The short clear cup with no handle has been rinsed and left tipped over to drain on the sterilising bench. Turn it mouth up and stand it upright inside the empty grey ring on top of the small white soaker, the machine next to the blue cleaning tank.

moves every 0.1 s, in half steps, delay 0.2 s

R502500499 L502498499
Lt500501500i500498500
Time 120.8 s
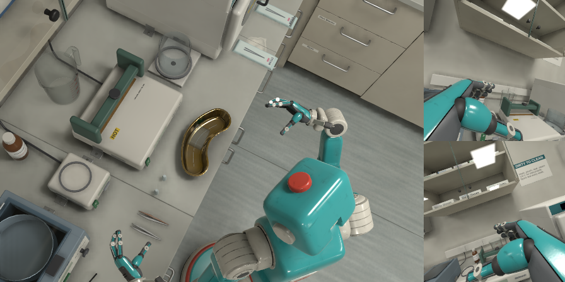C567 R575752366413509451451466580063t510492581i514569582m503570583r492570580l481569568e624798337 L490769292520521596591533473063t510508581i514431582m503430583r492430580l481431568e537804263

Lt500505498i500493497m500496498r500498499
Lt500511494i500488493m500490494r500493496l500496498
Lt499514491i500482488m500487492r500487492l499492494
Lt500512490i500488491m500488492r500486491l498488489
Lt500508493i500491492m500490493r500491494l498488488
Li500495494r500494495
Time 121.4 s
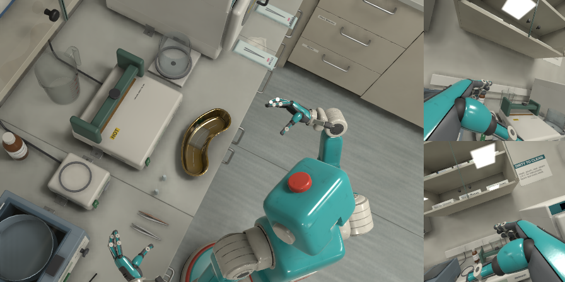C567 R575752366413509451451466580063t510492581i514569582m503570583r492570580l481569568e624798337 L490769292520521596591533473063t510517577i514421577m503422578r492423577l481429566e537804263

hold
Li500497496
L502500501499500502500i500498497r500499499
L504504516498504508500
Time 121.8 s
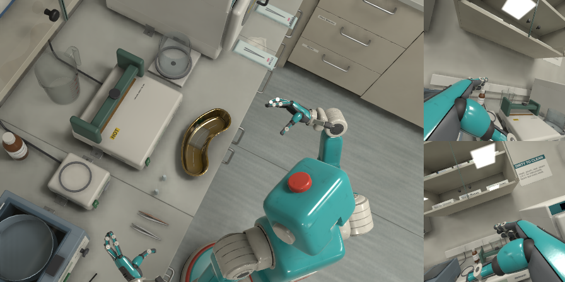C567 R575752366413509451451466580063t510492581i514569582m503570583r492570580l481569568e624798337 L490769292520521596591533473063t510525570i514413572m502412571r492413569l480418555e537804263

L507508533494508515500
L509512550490510520500
L512514560489514524500
L515514565488516528500
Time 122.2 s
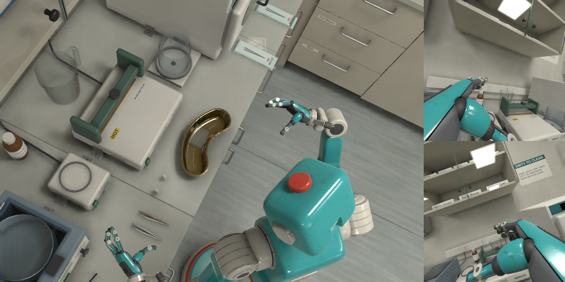C567 R575752366413509451451466580063t510492581i514569582m503570583r492570580l481569568e624798337 L491770295522524594588537470063t510525570i514413572m502412571r492412568l480417555e536804264

L518516568487516532500
L517516565486516534500
L517516563487516532500
L518518561485516531500
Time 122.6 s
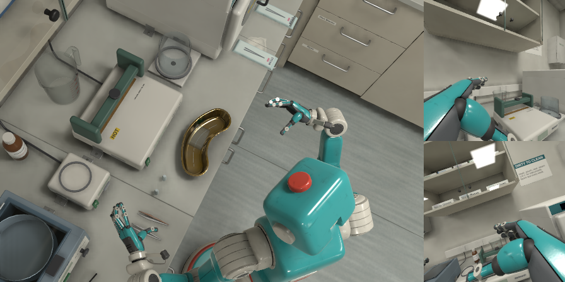C567 R575752366413509451451466580063t510492581i514569582m503570583r492570580l481569568e624798337 L493773309526537589576550457063t510525570i514412571m502412571r492412568l480417555e536806270

L518518559485516531500
L519516555487518532500
L522516554487518532500e486496498
L524518553485516531500e478492481
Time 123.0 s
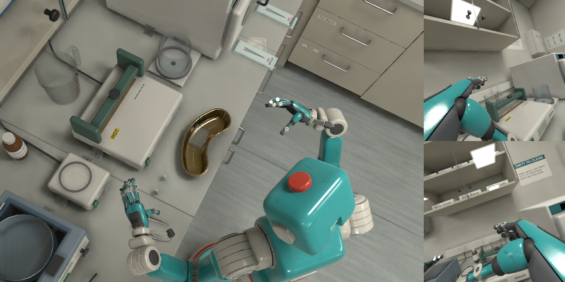C567 R575752366413509451451466580063t510492581i514569582m503570583r492570580l481569568e624798337 L497778322525552581557560444063t510525570i514412571m502412571r492412568l480417555e535806274

R501498496 L527518551485516531500e477492487
L529516550487516532500
L532516549487516532500
L534516547487516532500
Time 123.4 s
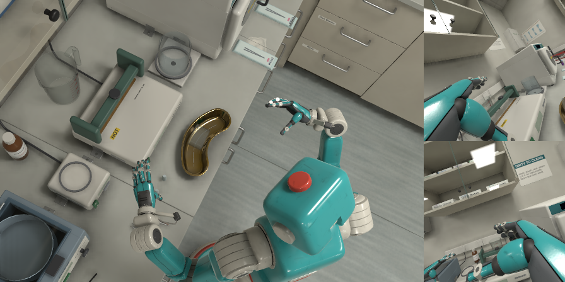C567 R575752366413509451451466580063t510492581i514569582m503570583r492570580l481569568e624798337 L501782334522566572535564431063t510525570i514411571m502412571r492412568l480417555e531805273

L535514545487518532500
L536514541487518532500
L539514538487516532500
L540514534487516532500
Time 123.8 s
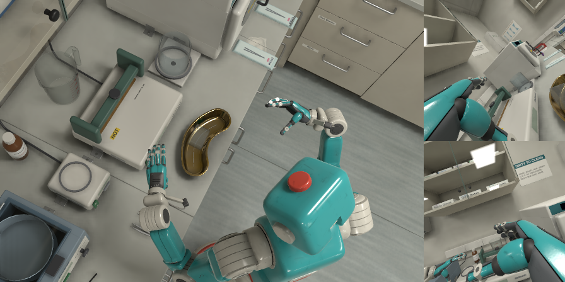C567 R575752366413509451451466580063t510492581i514569582m503570583r492570580l481569568e624798337 L508786344513577563511562422063t510525570i514411570m502412571r492412568l480417555e528804276

L543514533485516531500
L543514531485516531500
L544514527487518532500
L544514521487518532500
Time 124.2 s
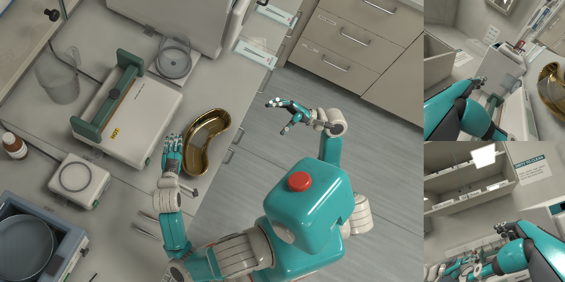C567 R575752366413509451451466580063t510492581i514569582m503570583r492570580l481569568e624798337 L515789352502585553488553416063t510525570i514411570m502412571r492412568l480417555e525803281

L543516516485516531500
L542516514487516532500e501496532
L544518515487516530500
L550528521490512522500
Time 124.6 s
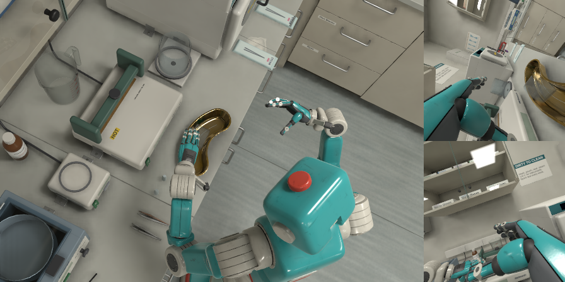C567 R575752366413509451451466580063t510492581i514569582m503570583r492570580l481569568e624798337 L524793357487589544467538414063t510525570i514411570m502412571r492412568l480417555e523802286

L552542527494508515500
L544548534
L532548532499502502500
L519540526
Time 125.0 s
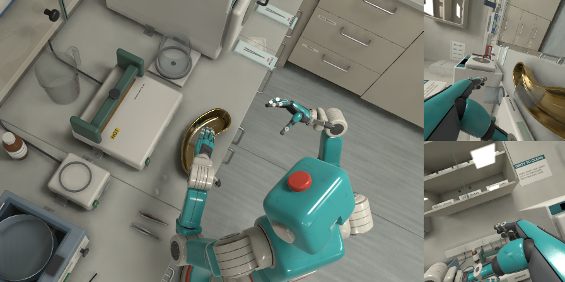C567 R575752366413509451451466580063t510492581i514569582m503570583r492570580l481569568e624798337 L533799362476589539454525415063t510525570i514411570m503412571r492412568l480417555e526802291

L510528517
L504514507
hold
hold
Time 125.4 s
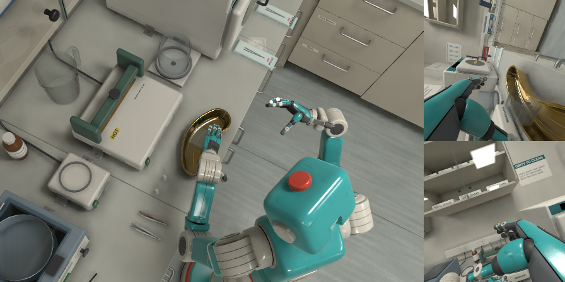C567 R575752366413509451451466580063t510492581i514569582m503570583r492570580l481569568e624798337 L538808368475589539453524415063t510525570i514411570m503412571r492412568l480417555e530804293

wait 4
L499498496
hold
hold
hold
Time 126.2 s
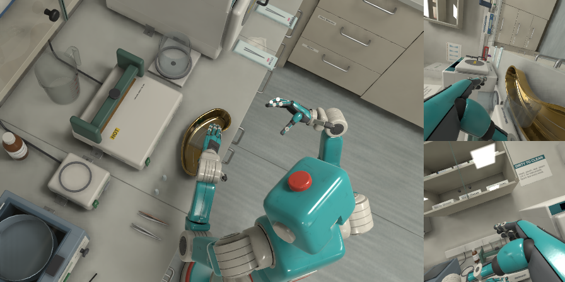C567 R575752366413509451451466580063t510492581i514569582m503570583r492570580l481569568e624798337 L538809368476589539453524415063t510525570i514411570m503412571r492412568l480417555e531804293

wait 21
L502512513500498500500t500496504i500508505m500505504r500505504l501504504
L501530532i500508505
L497548541500498500500i500506503m500505504r500505504e501492525
L491560539500496500500t500498501i501501499m500503502e493490523
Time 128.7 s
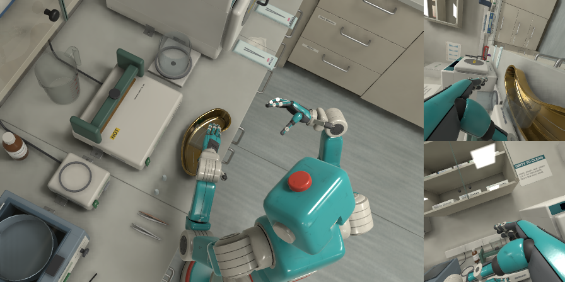C567 R575752366413509451451466580063t510492581i514569582m503570583r492570580l481569568e624798337 L538810370475589539453524415063t510523572i513415574m503414573r492414570l480419557e531804293

L487558532t500499501i501499498m500501500e496492520
L486550521i500502500m500505503r500505503l500502502
L490536514t500496502i500502500
L493524509t500496503i500501500
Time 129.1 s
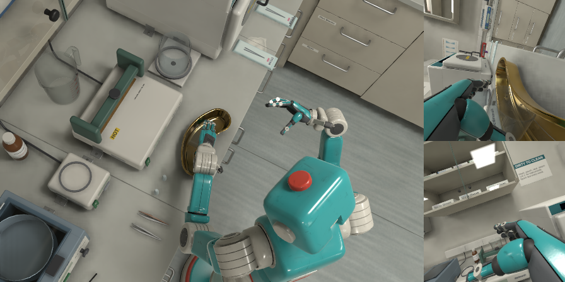C567 R575752366413509451451466580063t510492581i514569582m503570583r492570580l481569568e624798337 L536822378475589538455524414063t510520574i514421578m503418575r492418573l481422561e531802297

L497510503t500497502i500505502m500499500r500507505l500506504
Lt501498501i500499498m500501500r500500501l501500500
Li500500498l500499499
Lt501501500i501502501m500506504r500506502l500503503
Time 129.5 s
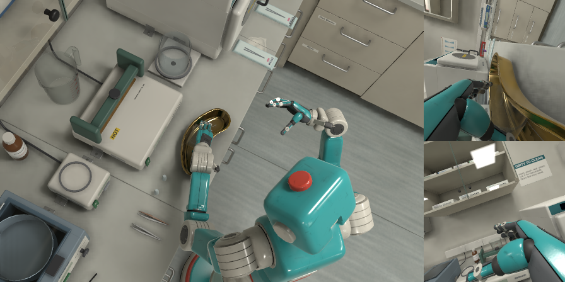C567 R575752366413509451451466580063t510492581i514569582m503570583r492570580l481569568e624798337 L535827380475589538455524414063t509517577i513426580m503421578r492424577l481427564e531802299

Lt500498501i501507503m500501500r500508503l500507505
Lt500492503i500510504m500501500
Lt500491503
Lt500492503i500509503m500501500r500502500l500502501
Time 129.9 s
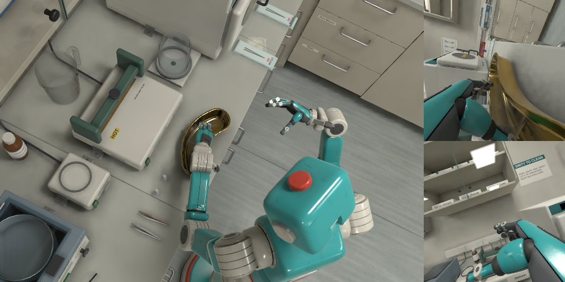C567 R575752366413509451451466580063t510492581i514569582m503570583r492570580l481569568e624798337 L535827380475589538455524414063t510516577i514427581m503425579r492430580l482431567e531802299

hold
Li500509503
Lt500495501i500511503
Lt500494502i500512504m500501501
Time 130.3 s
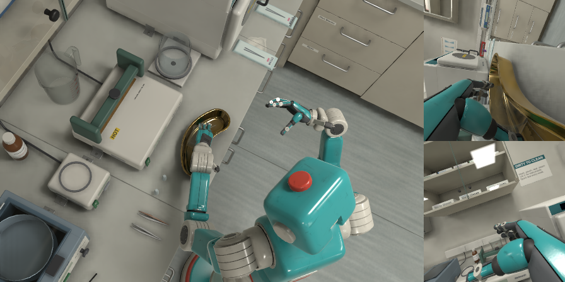C567 R575752366413509451451466580063t510492581i514569582m503570583r492570580l481569568e624798337 L535827380475589538455524414063t510511580i514428581m503425579r492432580l482435569e531802299

Lt500492502i500513504
Lt500491502i500513503m500502500
Lt500489502i500514503m500502500
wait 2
L501488498
L499472498
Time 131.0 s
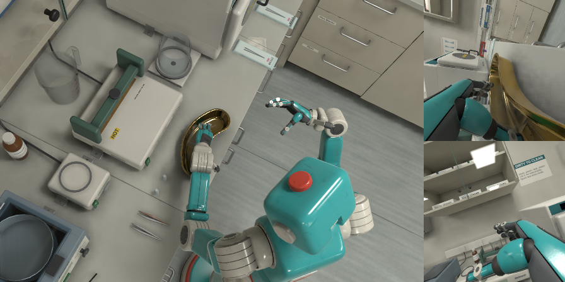C567 R575752366413509451451466580063t510492581i514569582m503570583r492570580l481569568e624798337 L535826380475589538455524414063t510510580i514427581m503428579r492432580l482434569e531802299

L497450497
L493436494502498499500
L488436490509490492500
L485444487514482487500
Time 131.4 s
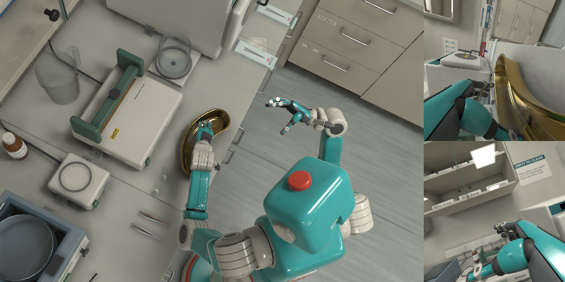C567 R575752366413509451451466580063t510492581i514569582m503570583r492570580l481569568e624798337 L535821380475589538455524414063t510511580i515428581m503428580r492432580l482434569e530801300

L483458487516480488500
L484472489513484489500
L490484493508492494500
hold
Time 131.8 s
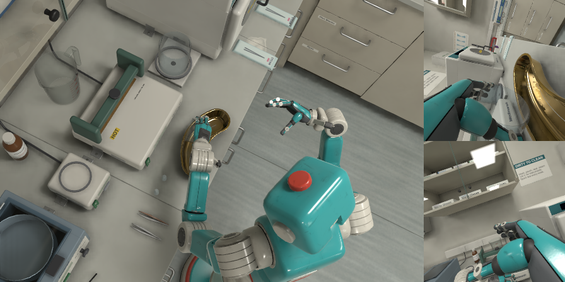C567 R575752366413509451451466580063t510492581i514569582m503570583r492570580l481569568e624798337 L532810378477587543466534412063t510511580i515429581m503428580r492432580l482434569e530802298

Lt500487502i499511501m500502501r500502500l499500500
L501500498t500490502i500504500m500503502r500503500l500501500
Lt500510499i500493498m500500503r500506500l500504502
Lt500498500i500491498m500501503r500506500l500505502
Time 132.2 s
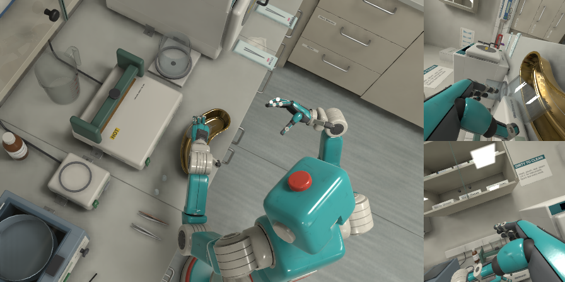C567 R575752366413509451451466580063t510492581i514569582m503570583r492570580l481569568e624798337 L531808378477586545470538412054t510500582i514444585m503428580r492433580l482435569e530802297

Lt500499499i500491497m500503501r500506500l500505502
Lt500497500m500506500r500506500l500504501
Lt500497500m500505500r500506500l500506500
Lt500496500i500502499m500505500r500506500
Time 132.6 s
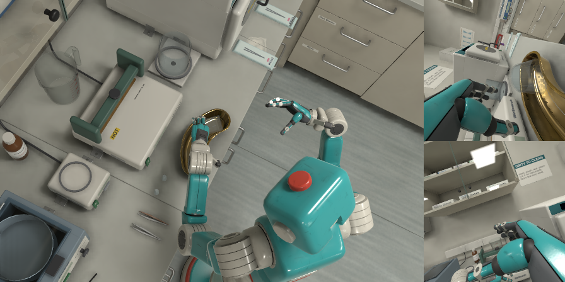C567 R575752366413509451451466580063t510492581i514569582m503570583r492570580l481569568e624798337 L531808378477586545470538412054t510498583i513439584m503430583r492439580l482440572e530802297

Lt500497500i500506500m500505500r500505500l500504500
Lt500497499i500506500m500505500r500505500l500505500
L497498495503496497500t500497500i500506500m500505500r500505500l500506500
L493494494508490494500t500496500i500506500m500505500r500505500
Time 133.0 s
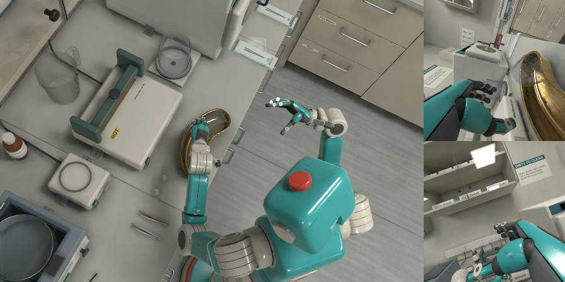C567 R575752366413509451451466580063t510492581i514569582m503570583r492570580l481569568e624798337 L531808378477586545470538412046t510494582i513440582m503437583r492447580l482446572e530802297

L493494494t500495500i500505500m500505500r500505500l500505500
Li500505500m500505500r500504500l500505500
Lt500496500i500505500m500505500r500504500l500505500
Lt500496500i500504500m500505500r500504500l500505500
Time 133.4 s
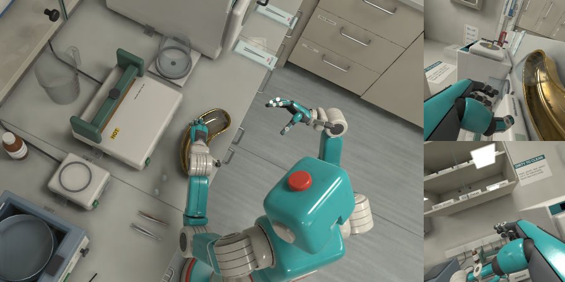C567 R575752366413509451451466580063t510492581i514569582m503570583r492570580l481569568e624798337 L530807377478585547475541413036t510491582i513448583m503443583r492452580l482452572e531803296

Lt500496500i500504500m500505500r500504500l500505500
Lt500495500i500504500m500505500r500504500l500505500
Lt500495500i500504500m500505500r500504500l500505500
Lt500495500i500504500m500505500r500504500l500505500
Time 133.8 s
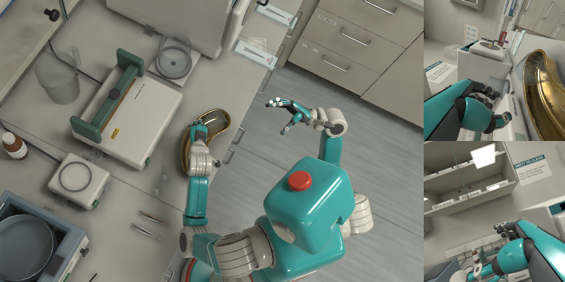C567 R575752366413509451451466580063t510492581i514569582m503570583r492570580l481569568e624798337 L529807377478585547475541413026t510486582i513453583m503449583r492457580l482459572e531803296

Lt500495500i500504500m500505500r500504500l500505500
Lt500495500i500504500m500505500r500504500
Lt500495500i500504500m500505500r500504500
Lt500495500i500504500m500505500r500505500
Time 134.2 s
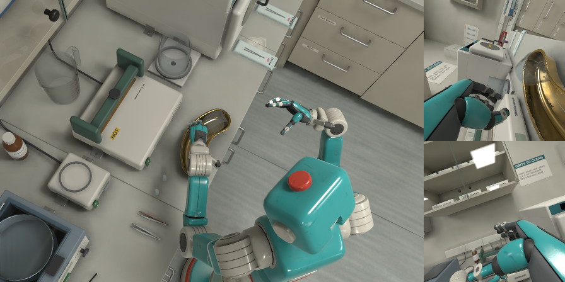C567 R575752366413509451451466580063t510492581i514569582m503570583r492570580l481569568e624798337 L529807377478585547475541413015t510481582i513457583m503455583r492462580l482465572e531803296

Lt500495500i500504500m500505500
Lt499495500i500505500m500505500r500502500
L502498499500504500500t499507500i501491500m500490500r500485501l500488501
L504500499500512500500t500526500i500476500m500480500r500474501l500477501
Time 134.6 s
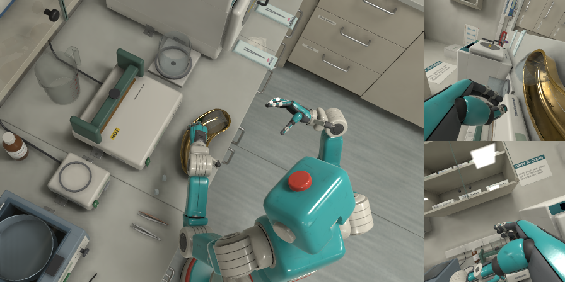C567 R575752366413509451451466580063t510492581i514569582m503570583r492570580l481569568e624798337 L529807377478585547475541413004t510475582i513462583m503461583r492467580l482467572e531803296

L509500498501520502500t500536498i500465498m500468499r499462499l499467495
L513502499501526504500t500537494i500462491m500462491r500461491l499463484
L514502502501530504500t499530488i500471487m500469488r500469487l497472482
L514502502499534502500t499519488i500482488l499483486
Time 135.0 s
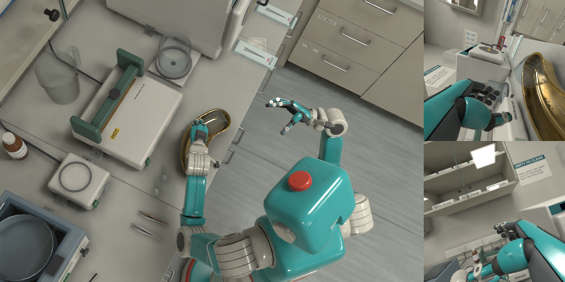C567 R575752366413509451451466580063t510492581i514569582m503570583r492570580l481569568e624798337 L531808378481585549468541415041t510493583i514442584m503444583r491444582l481445573e528802296

L515500500501534502500t500510491i500492493m500492494r501492493
L516500501501534502500t501505495l501497496
L516502502501534504500
L516502502501534504500
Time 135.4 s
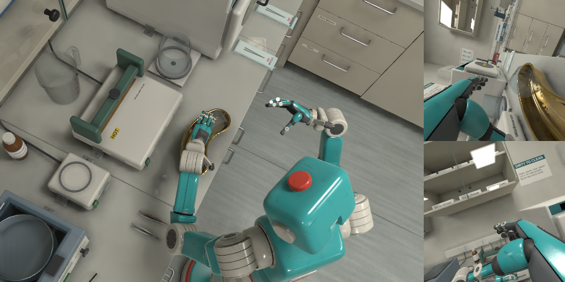C567 R575752366413509451451466580063t510492581i514569582m503570583r492570580l481569568e624798337 L534808379491585552448541425063t509523571i514413571m503413572r491413569l479418556e521798296

L516500502499534502500
L516500501499534502500
L515500500501532502500
L514500502501528502500
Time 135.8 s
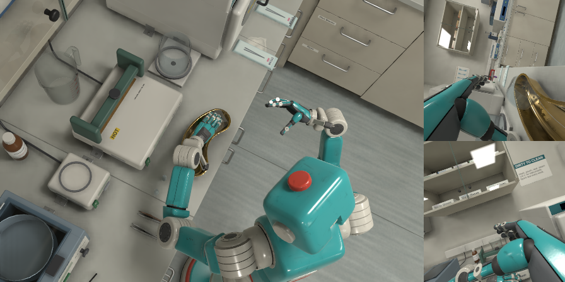C567 R575752366413509451451466580063t510492581i514569582m503570583r492570580l481569568e624798337 L537809380502585553430539440063t510525570i514413570m503412571r492412568l480417554e517794300

L512500501501522502500
L511500499499516502500
L507498498500512500500
L503498497500506500500
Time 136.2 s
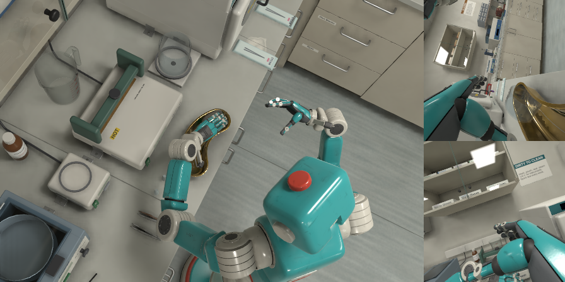C567 R575752366413509451451466580063t510492581i514569582m503570583r492570580l481569568e624798337 L540809380511584553419538456063t510525570i514413570m503412571r492412568l480417554e517792304

hold
hold
hold
L501498498
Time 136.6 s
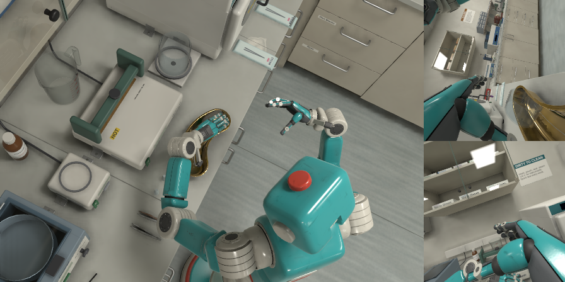C567 R575752366413509451451466580063t510492581i514569582m503570583r492570580l481569568e624798337 L541809381514584552416538460063t510525570i514413570m503412571r492412568l480417554e517791305

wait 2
L513512512t500498502i500504504m500505504r500504504l501504505
L524528526499498502500t500496504i500505504
L528546539m500505504r500505504
L525558545t500497503i500503503
L518558538t500498501i500502501
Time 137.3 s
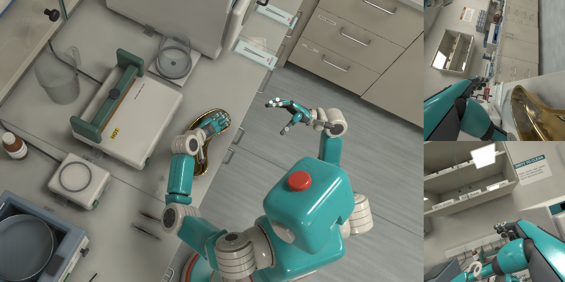C567 R575752366413509451451466580063t510492581i514569582m503570583r492570580l481569568e624798337 L544814385513585552416537460063t510523572i514416573m503416575r492415571l481420559e519792308

L513548529i500502501m500502500r500505503l501503503
L507536519500498500500i500505503m500505503
L506524508t500497503m500504503
L502510501
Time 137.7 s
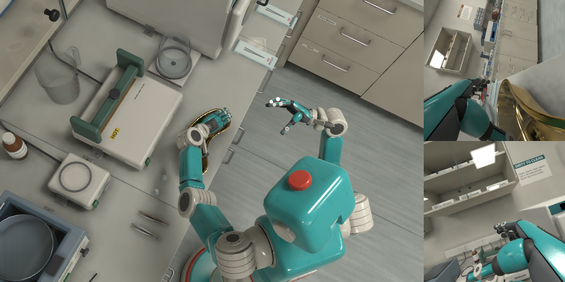C567 R575752366413509451451466580063t510492581i514569582m503570583r492570580l481569568e624798337 L547825393513585552416537460063t510520574i514419575m503419576r492420574l481422561e529789318

L501500496t500498502i500501500m500500499r500504503l500504503
Lt500496501i500503501m500502500r500505504l500505504
Lt500495501i500504501
Lt500492503i500505503m500504502r499504502l500504503
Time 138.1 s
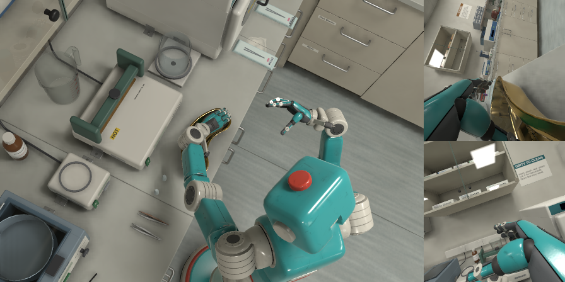C567 R575752366413509451451466580063t510492581i514569582m503570583r492570580l481569568e624798337 L547827394512585552417537459063t510517577i514423577m503422578r492424577l482426564e533786322

Lt500495502r499503501
Li500503502r500503501
L500498494t500497501i500506502m500503501r500503501l500502501
Li500506503m500503502r500503501l500502501
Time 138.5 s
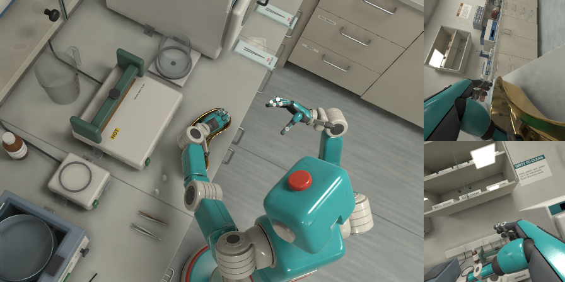C567 R575752366413509451451466580063t510492581i514569582m503570583r492570580l481569568e624798337 L547827394512585552417537459063t510512579i514425579m503426579r491428580l482430567e533786322

Li500506502
Lt501498501
Lt501499501
Lt501498501
Lt500497501m500501500
Lt500495501i500506502
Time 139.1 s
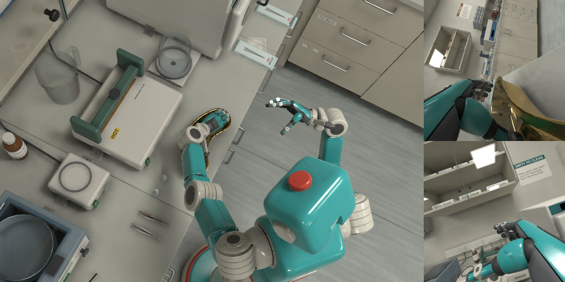C567 R575752366413509451451466580063t510492581i514569582m503570583r492570580l481569568e624798337 L547827394512585552417537459063t510510580i513428580m503429581r492431581l482433568e533786322

L502492494t500494502i500507503r500501500
L500478494t500493502i500508503m500502500
L498458493t500490502i500511504m500504501r500503500l500502501
L496440491t500486503i500512504m500505502
L493434488504494493500
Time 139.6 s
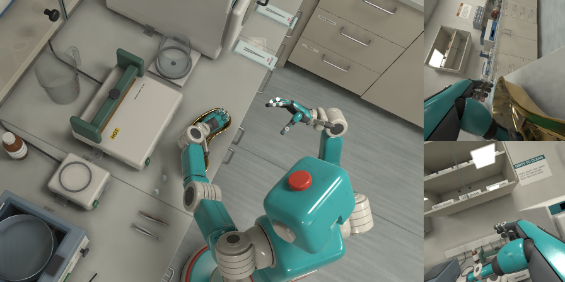C567 R575752366413509451451466580063t510492581i514569582m503570583r492570580l481569568e624798337 L547826395512585552417537459063t510510580i513428580m503430581r492432581l482433568e532787321

L487438486508484486500
L484450485509480482500
L484464485509482484500t500486502i500511503m500503500r500502500
L487478488505488489500
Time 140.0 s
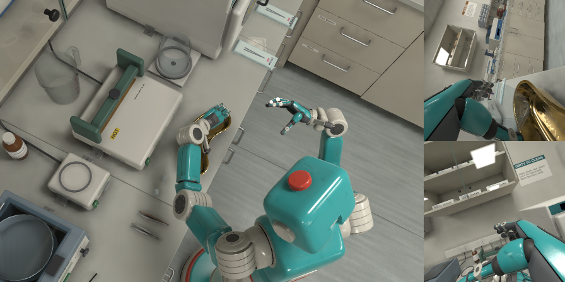C567 R575752366413509451451466580063t510492581i514569582m503570583r492570580l481569568e624798337 L546814393513583554421542456063t510510580i514427581m503432583r492433580l482434569e526790315

L494490492504494495500
Lr500504501
hold
hold
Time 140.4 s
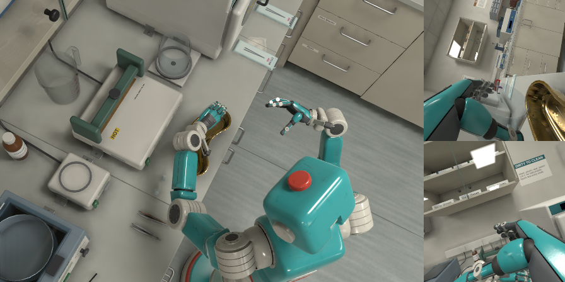C567 R575752366413509451451466580063t510492581i514569582m503570583r492570580l481569568e624798337 L543809391515579559429550451063t511509580i514428580m503431583r491433580l482434569e523792310

L496494493504494493500t498489502m500505501
L487490488506486487500
L480488482509480482500
L475486478510476478500
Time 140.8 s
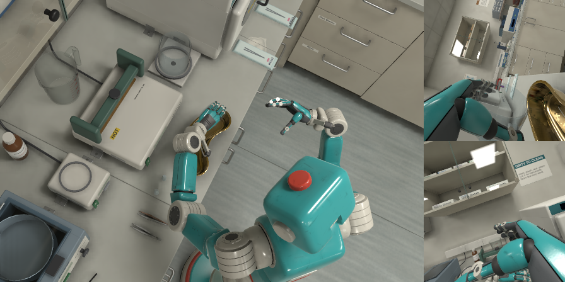C567 R575752366413509451451466580063t510492581i514569582m503570583r492570580l481569568e624798337 L542808391516577561432554449063t511509581i514428580m503431583r491433580l482434569e523793310

L472486475513474475500
L470486475513472475500
L468486474513472475500
L466488474512472474500
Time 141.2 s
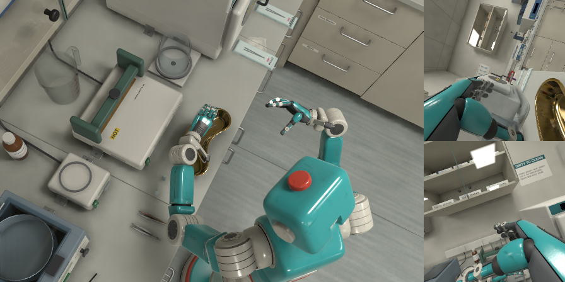C567 R575752366413509451451466580063t510492581i514569582m503570583r492570580l481569568e624798337 L537805387516569570452568444063t511509581i514428580m503431583r491433580l482434569e523797302

L466490472512472474500
L466490472513472475500t498489501i499510503r501504501
L465490471513472475500
L463490469513472477500
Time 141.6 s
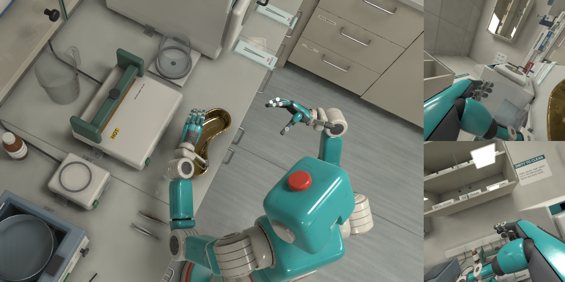C567 R575752366413509451451466580063t510492581i514569582m503570583r492570580l481569568e624798337 L529803382513560579477579443063t511509581i514427580m503431583r491433580l482434569e524801293

L461492468513472477500
L461494468513472475500
L461494468512472474500
L461494468512472474500
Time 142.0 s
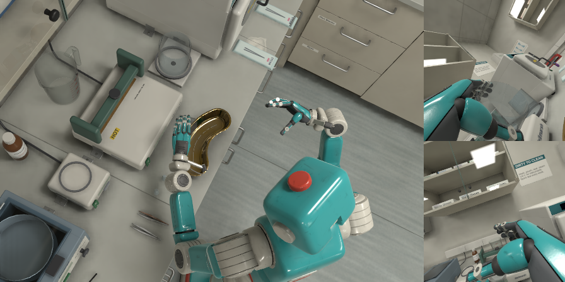C567 R575752366413509451451466580063t510492581i514569582m503570583r492570580l481569568e624798337 L521801376506550586503586449063t511508581i513427580m503431583r492433581l482434569e528804286

L461494468513472475500
L461496468513472475500
L459496468513472475500
L459496469513472475500
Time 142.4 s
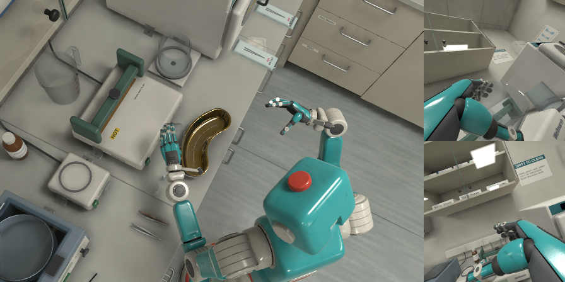C567 R575752366413509451451466580063t510492581i514569582m503570583r492570580l481569568e624798337 L512800370497542591529587461063t511508581i513427580m503431583r492433581l482434569e536806282

L459498469513472475500
L459498469513472475500
L459498469512472474500
L459498469512474474500t497490501i501510504r500505501
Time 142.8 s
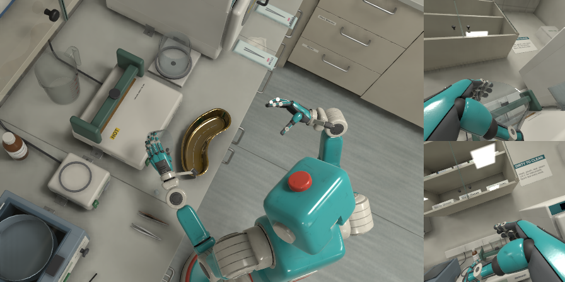C567 R575752366413509451451466580063t510492581i514569582m503570583r492570580l481569568e624798337 L503800364485535593552583477063t511508581i513427580m503431583r492433581l482434569e545808283

L459500469513472477500
L458500471513472477500
L460500474512472474500
L460500474512472474500
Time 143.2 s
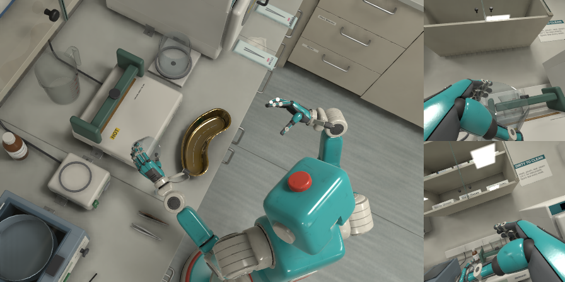C567 R575752366413509451451466580063t510492581i514569582m503570583r492570580l481569568e624798337 L494800357472530591569573497063t510508581i514423579m503431583r492433581l482434569e549808285

L460502474513472475500e490500507
L459502476513472475500e482500505
L460500478513472475500e472498502
L462502479513472475500t499490501i499514505r501504501e470498504
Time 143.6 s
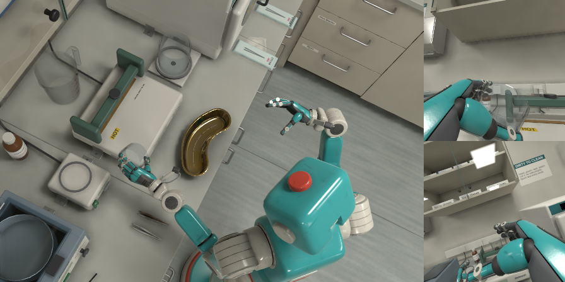C567 R575752366413509451451466580063t510492581i514569582m503570583r492570580l481569568e624798337 L485800352460528587580558518063t509509581i514423579m503431583r492433581l482434569e548808286

L464504479512472474500e471498508
L464504481512472474500e468496512
L465502484513472477500e466494515
L466502486513472477500e466492517
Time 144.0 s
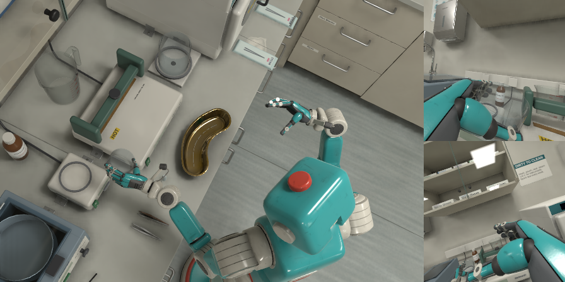C567 R575752366413509451451466580063t510492581i514569582m503570583r492570580l481569568e624798337 L476801348448529580583540539063t510508581i514424579m503431583r492433581l482434569e543807286

L468504489512472474500e465490521
L469504491512472474500e464488523
L473504492510476478500e469488522
L479502494509480482500t500490501r500504501e474488519
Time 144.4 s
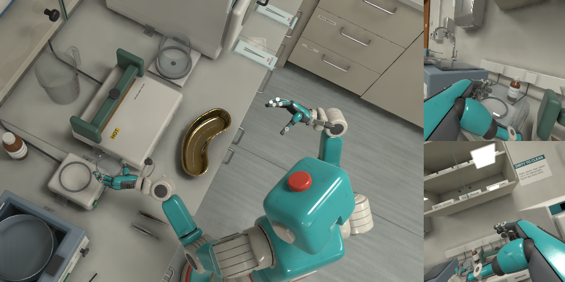C567 R575752366413509451451466580063t510492581i514569582m503570583r492570580l481569568e624798337 L469802346438533571578521559063t510508581i514424579m503431583r492433581l482434569e536806288

L487500496506486487500e479490515
L493500496505490491500e485492510
L497500497
hold
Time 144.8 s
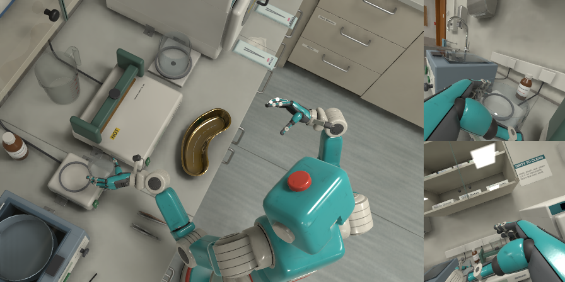C567 R575752366413509451451466580063t510492581i514569582m503570583r492570580l481569568e624798337 L464803345433537565572508569063t511508581i514424579m503431583r492433581l482434569e530804292

hold
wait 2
L487498496
L468498495499500502500t498490501i500515505r500503501
L454498493
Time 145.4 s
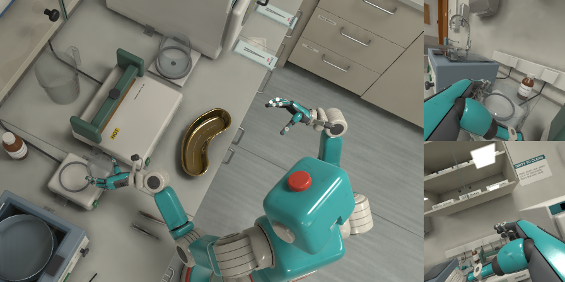C567 R575752366413509451451466580063t510492581i514569582m503570583r492570580l481569568e624798337 L464803345433537564571506570063t511508581i514424579m503431583r492433581l482434569e529803292

L446500493499502504500
L442502492498502506500
L442508492498502506500
L456518494
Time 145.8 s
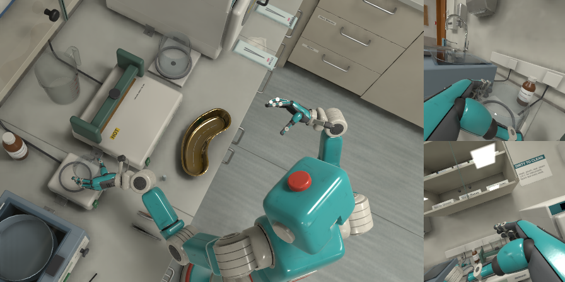C567 R575752366413509451451466580063t510492581i514569582m503570583r492570580l481569568e624798337 L453804344433536565571509570063t510508581i514425580m503431583r492433581l482434569e524801293

L473526494499500504500
L490526497
L499524498
L502522499
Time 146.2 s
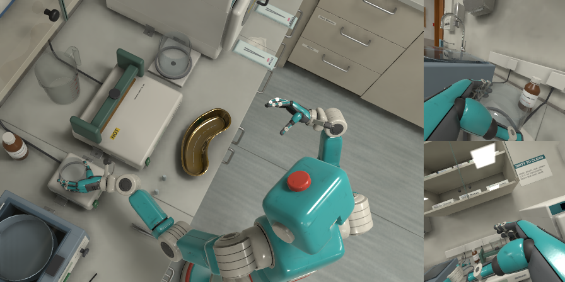C567 R575752366413509451451466580063t510492581i514569582m503570583r492570580l481569568e624798337 L444808343432535564571511569063t510508581i514425580m503431583r492433581l482434569e518797295

L504522499
L504518499
L503512497
L503506497
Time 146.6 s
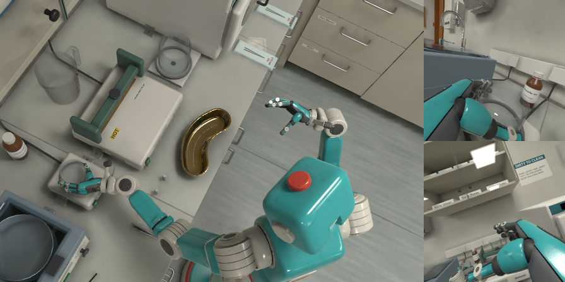C567 R575752366413509451451466580063t510492581i514569582m503570583r492570580l481569568e624798337 L444813343432534565571511569063t510508581i514425580m503431583r492433581l482434569e518796296

L503500497
hold
hold
Lt498495501i499507503m500502500r500501500
Lt501500500i500501500m500500501r500500501
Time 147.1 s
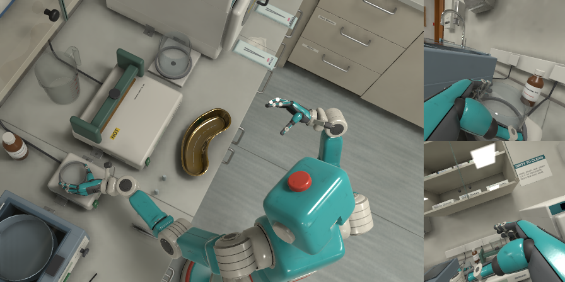C567 R575752366413509451451466580063t510492581i514569582m503570583r492570580l481569568e624798337 L444815343432535564571511569063t512509581i514425580m503431583r492433581l482435569e518796297

Lt500502500i500498499m500498499r500498499l500498499
Lt500503499i500497498m500496498r500495498l500496497
Lt499507497i500492494m500489494r500489493l499491494
Lt498512491i500488489m500488493r500487492l497485487
Lt497512490i500488488l498489491
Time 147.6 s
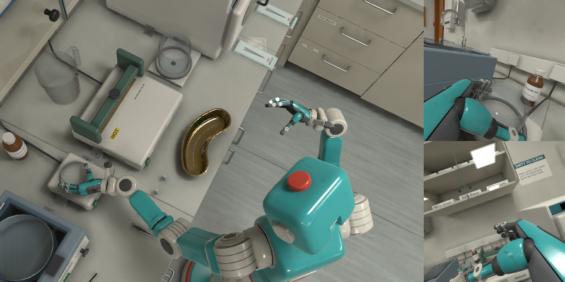C567 R575752366413509451451466580063t510492581i514569582m503570583r492570580l481569568e624798337 L444815343432535564571511569063t512512580i514421578m503429582r492431581l483433568e518796297

Lt499507493i500496495r500494496l499495496
Lt499499500i500505503
Li500507505m500500499
Li500505504
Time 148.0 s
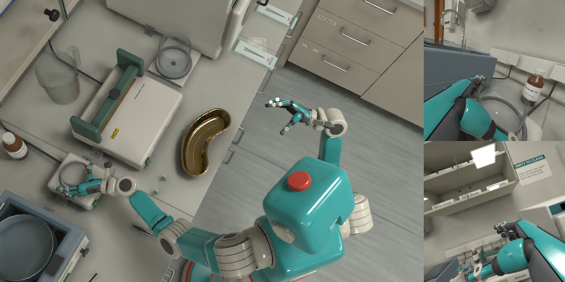C567 R575752366413509451451466580063t510492581i514569582m503570583r492570580l481569568e624798337 L444815343432535564571511569063t510524571i514410569m503418576r492418573l480420558e518796297

Lt500498501
L506492493t500503497i500496497m500494496r500495496l499497496
L514484487
L524472482t500503497
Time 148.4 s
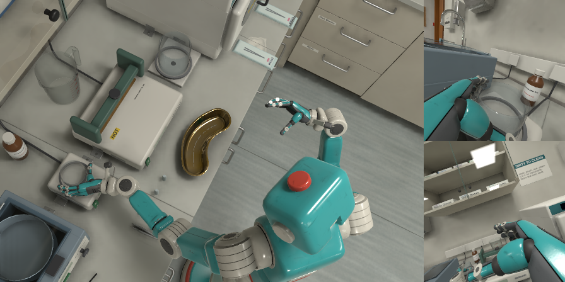C567 R575752366413509451451466580063t510492581i514569582m503570583r492570580l481569568e624798337 L444815343432535564571511569063t510521573i514417574m503418575r492417572l480421559e518796297

L534460474
L548448472l500498497
L560440471r500499500
L565440475
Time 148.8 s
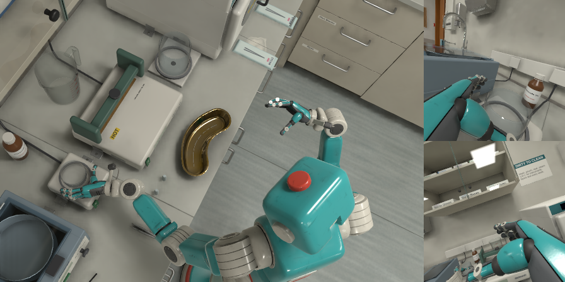C567 R575752366413509451451466580063t510492581i514569582m503570583r492570580l481569568e624798337 L449810340432535564571511569063t510524570i514413571m503412571r492413569l480419557e521800291

L562446478
L552456484
L543466489l499498498
L526478495
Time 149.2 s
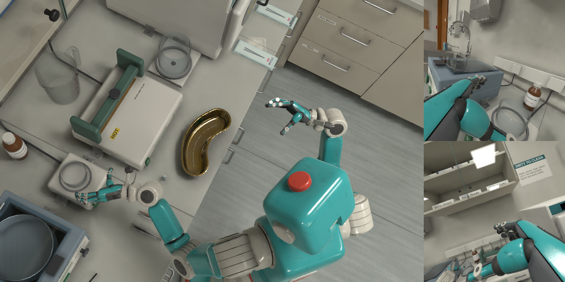C567 R575752366413509451451466580063t510492581i514569582m503570583r492570580l481569568e624798337 L461798335432535564571511569063t510524570i514413570m503412571r491412568l480418556e528804284

L511490497
hold
hold
hold
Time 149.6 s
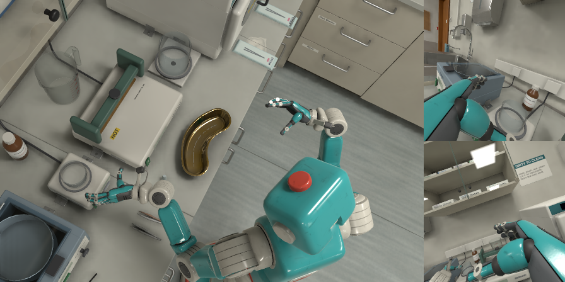C567 R575752366413509451451466580063t510492581i514569582m503570583r492570580l481569568e624798337 L467794334432535564571511569063t510524570i514413570m503412571r491412569l479417554e531805283

hold
L502498499
hold
hold
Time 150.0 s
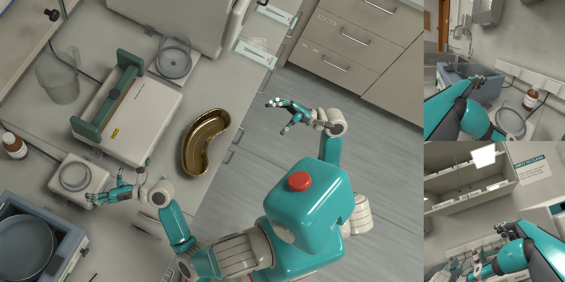C567 R575752366413509451451466580063t510492581i514569582m503570583r492570580l481569568e624798337 L467794334432535564571511569063t510524570i514413570m503412571r491412569l479417554e531805283

hold
hold
hold
hold
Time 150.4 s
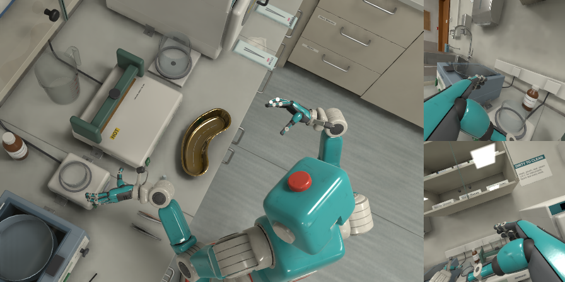C567 R575752366413509451451466580063t510492581i514569582m503570583r492570580l481569568e624798337 L467794334432535564571512569063t510524570i514413570m503412571r491412569l479417554e531805283

done
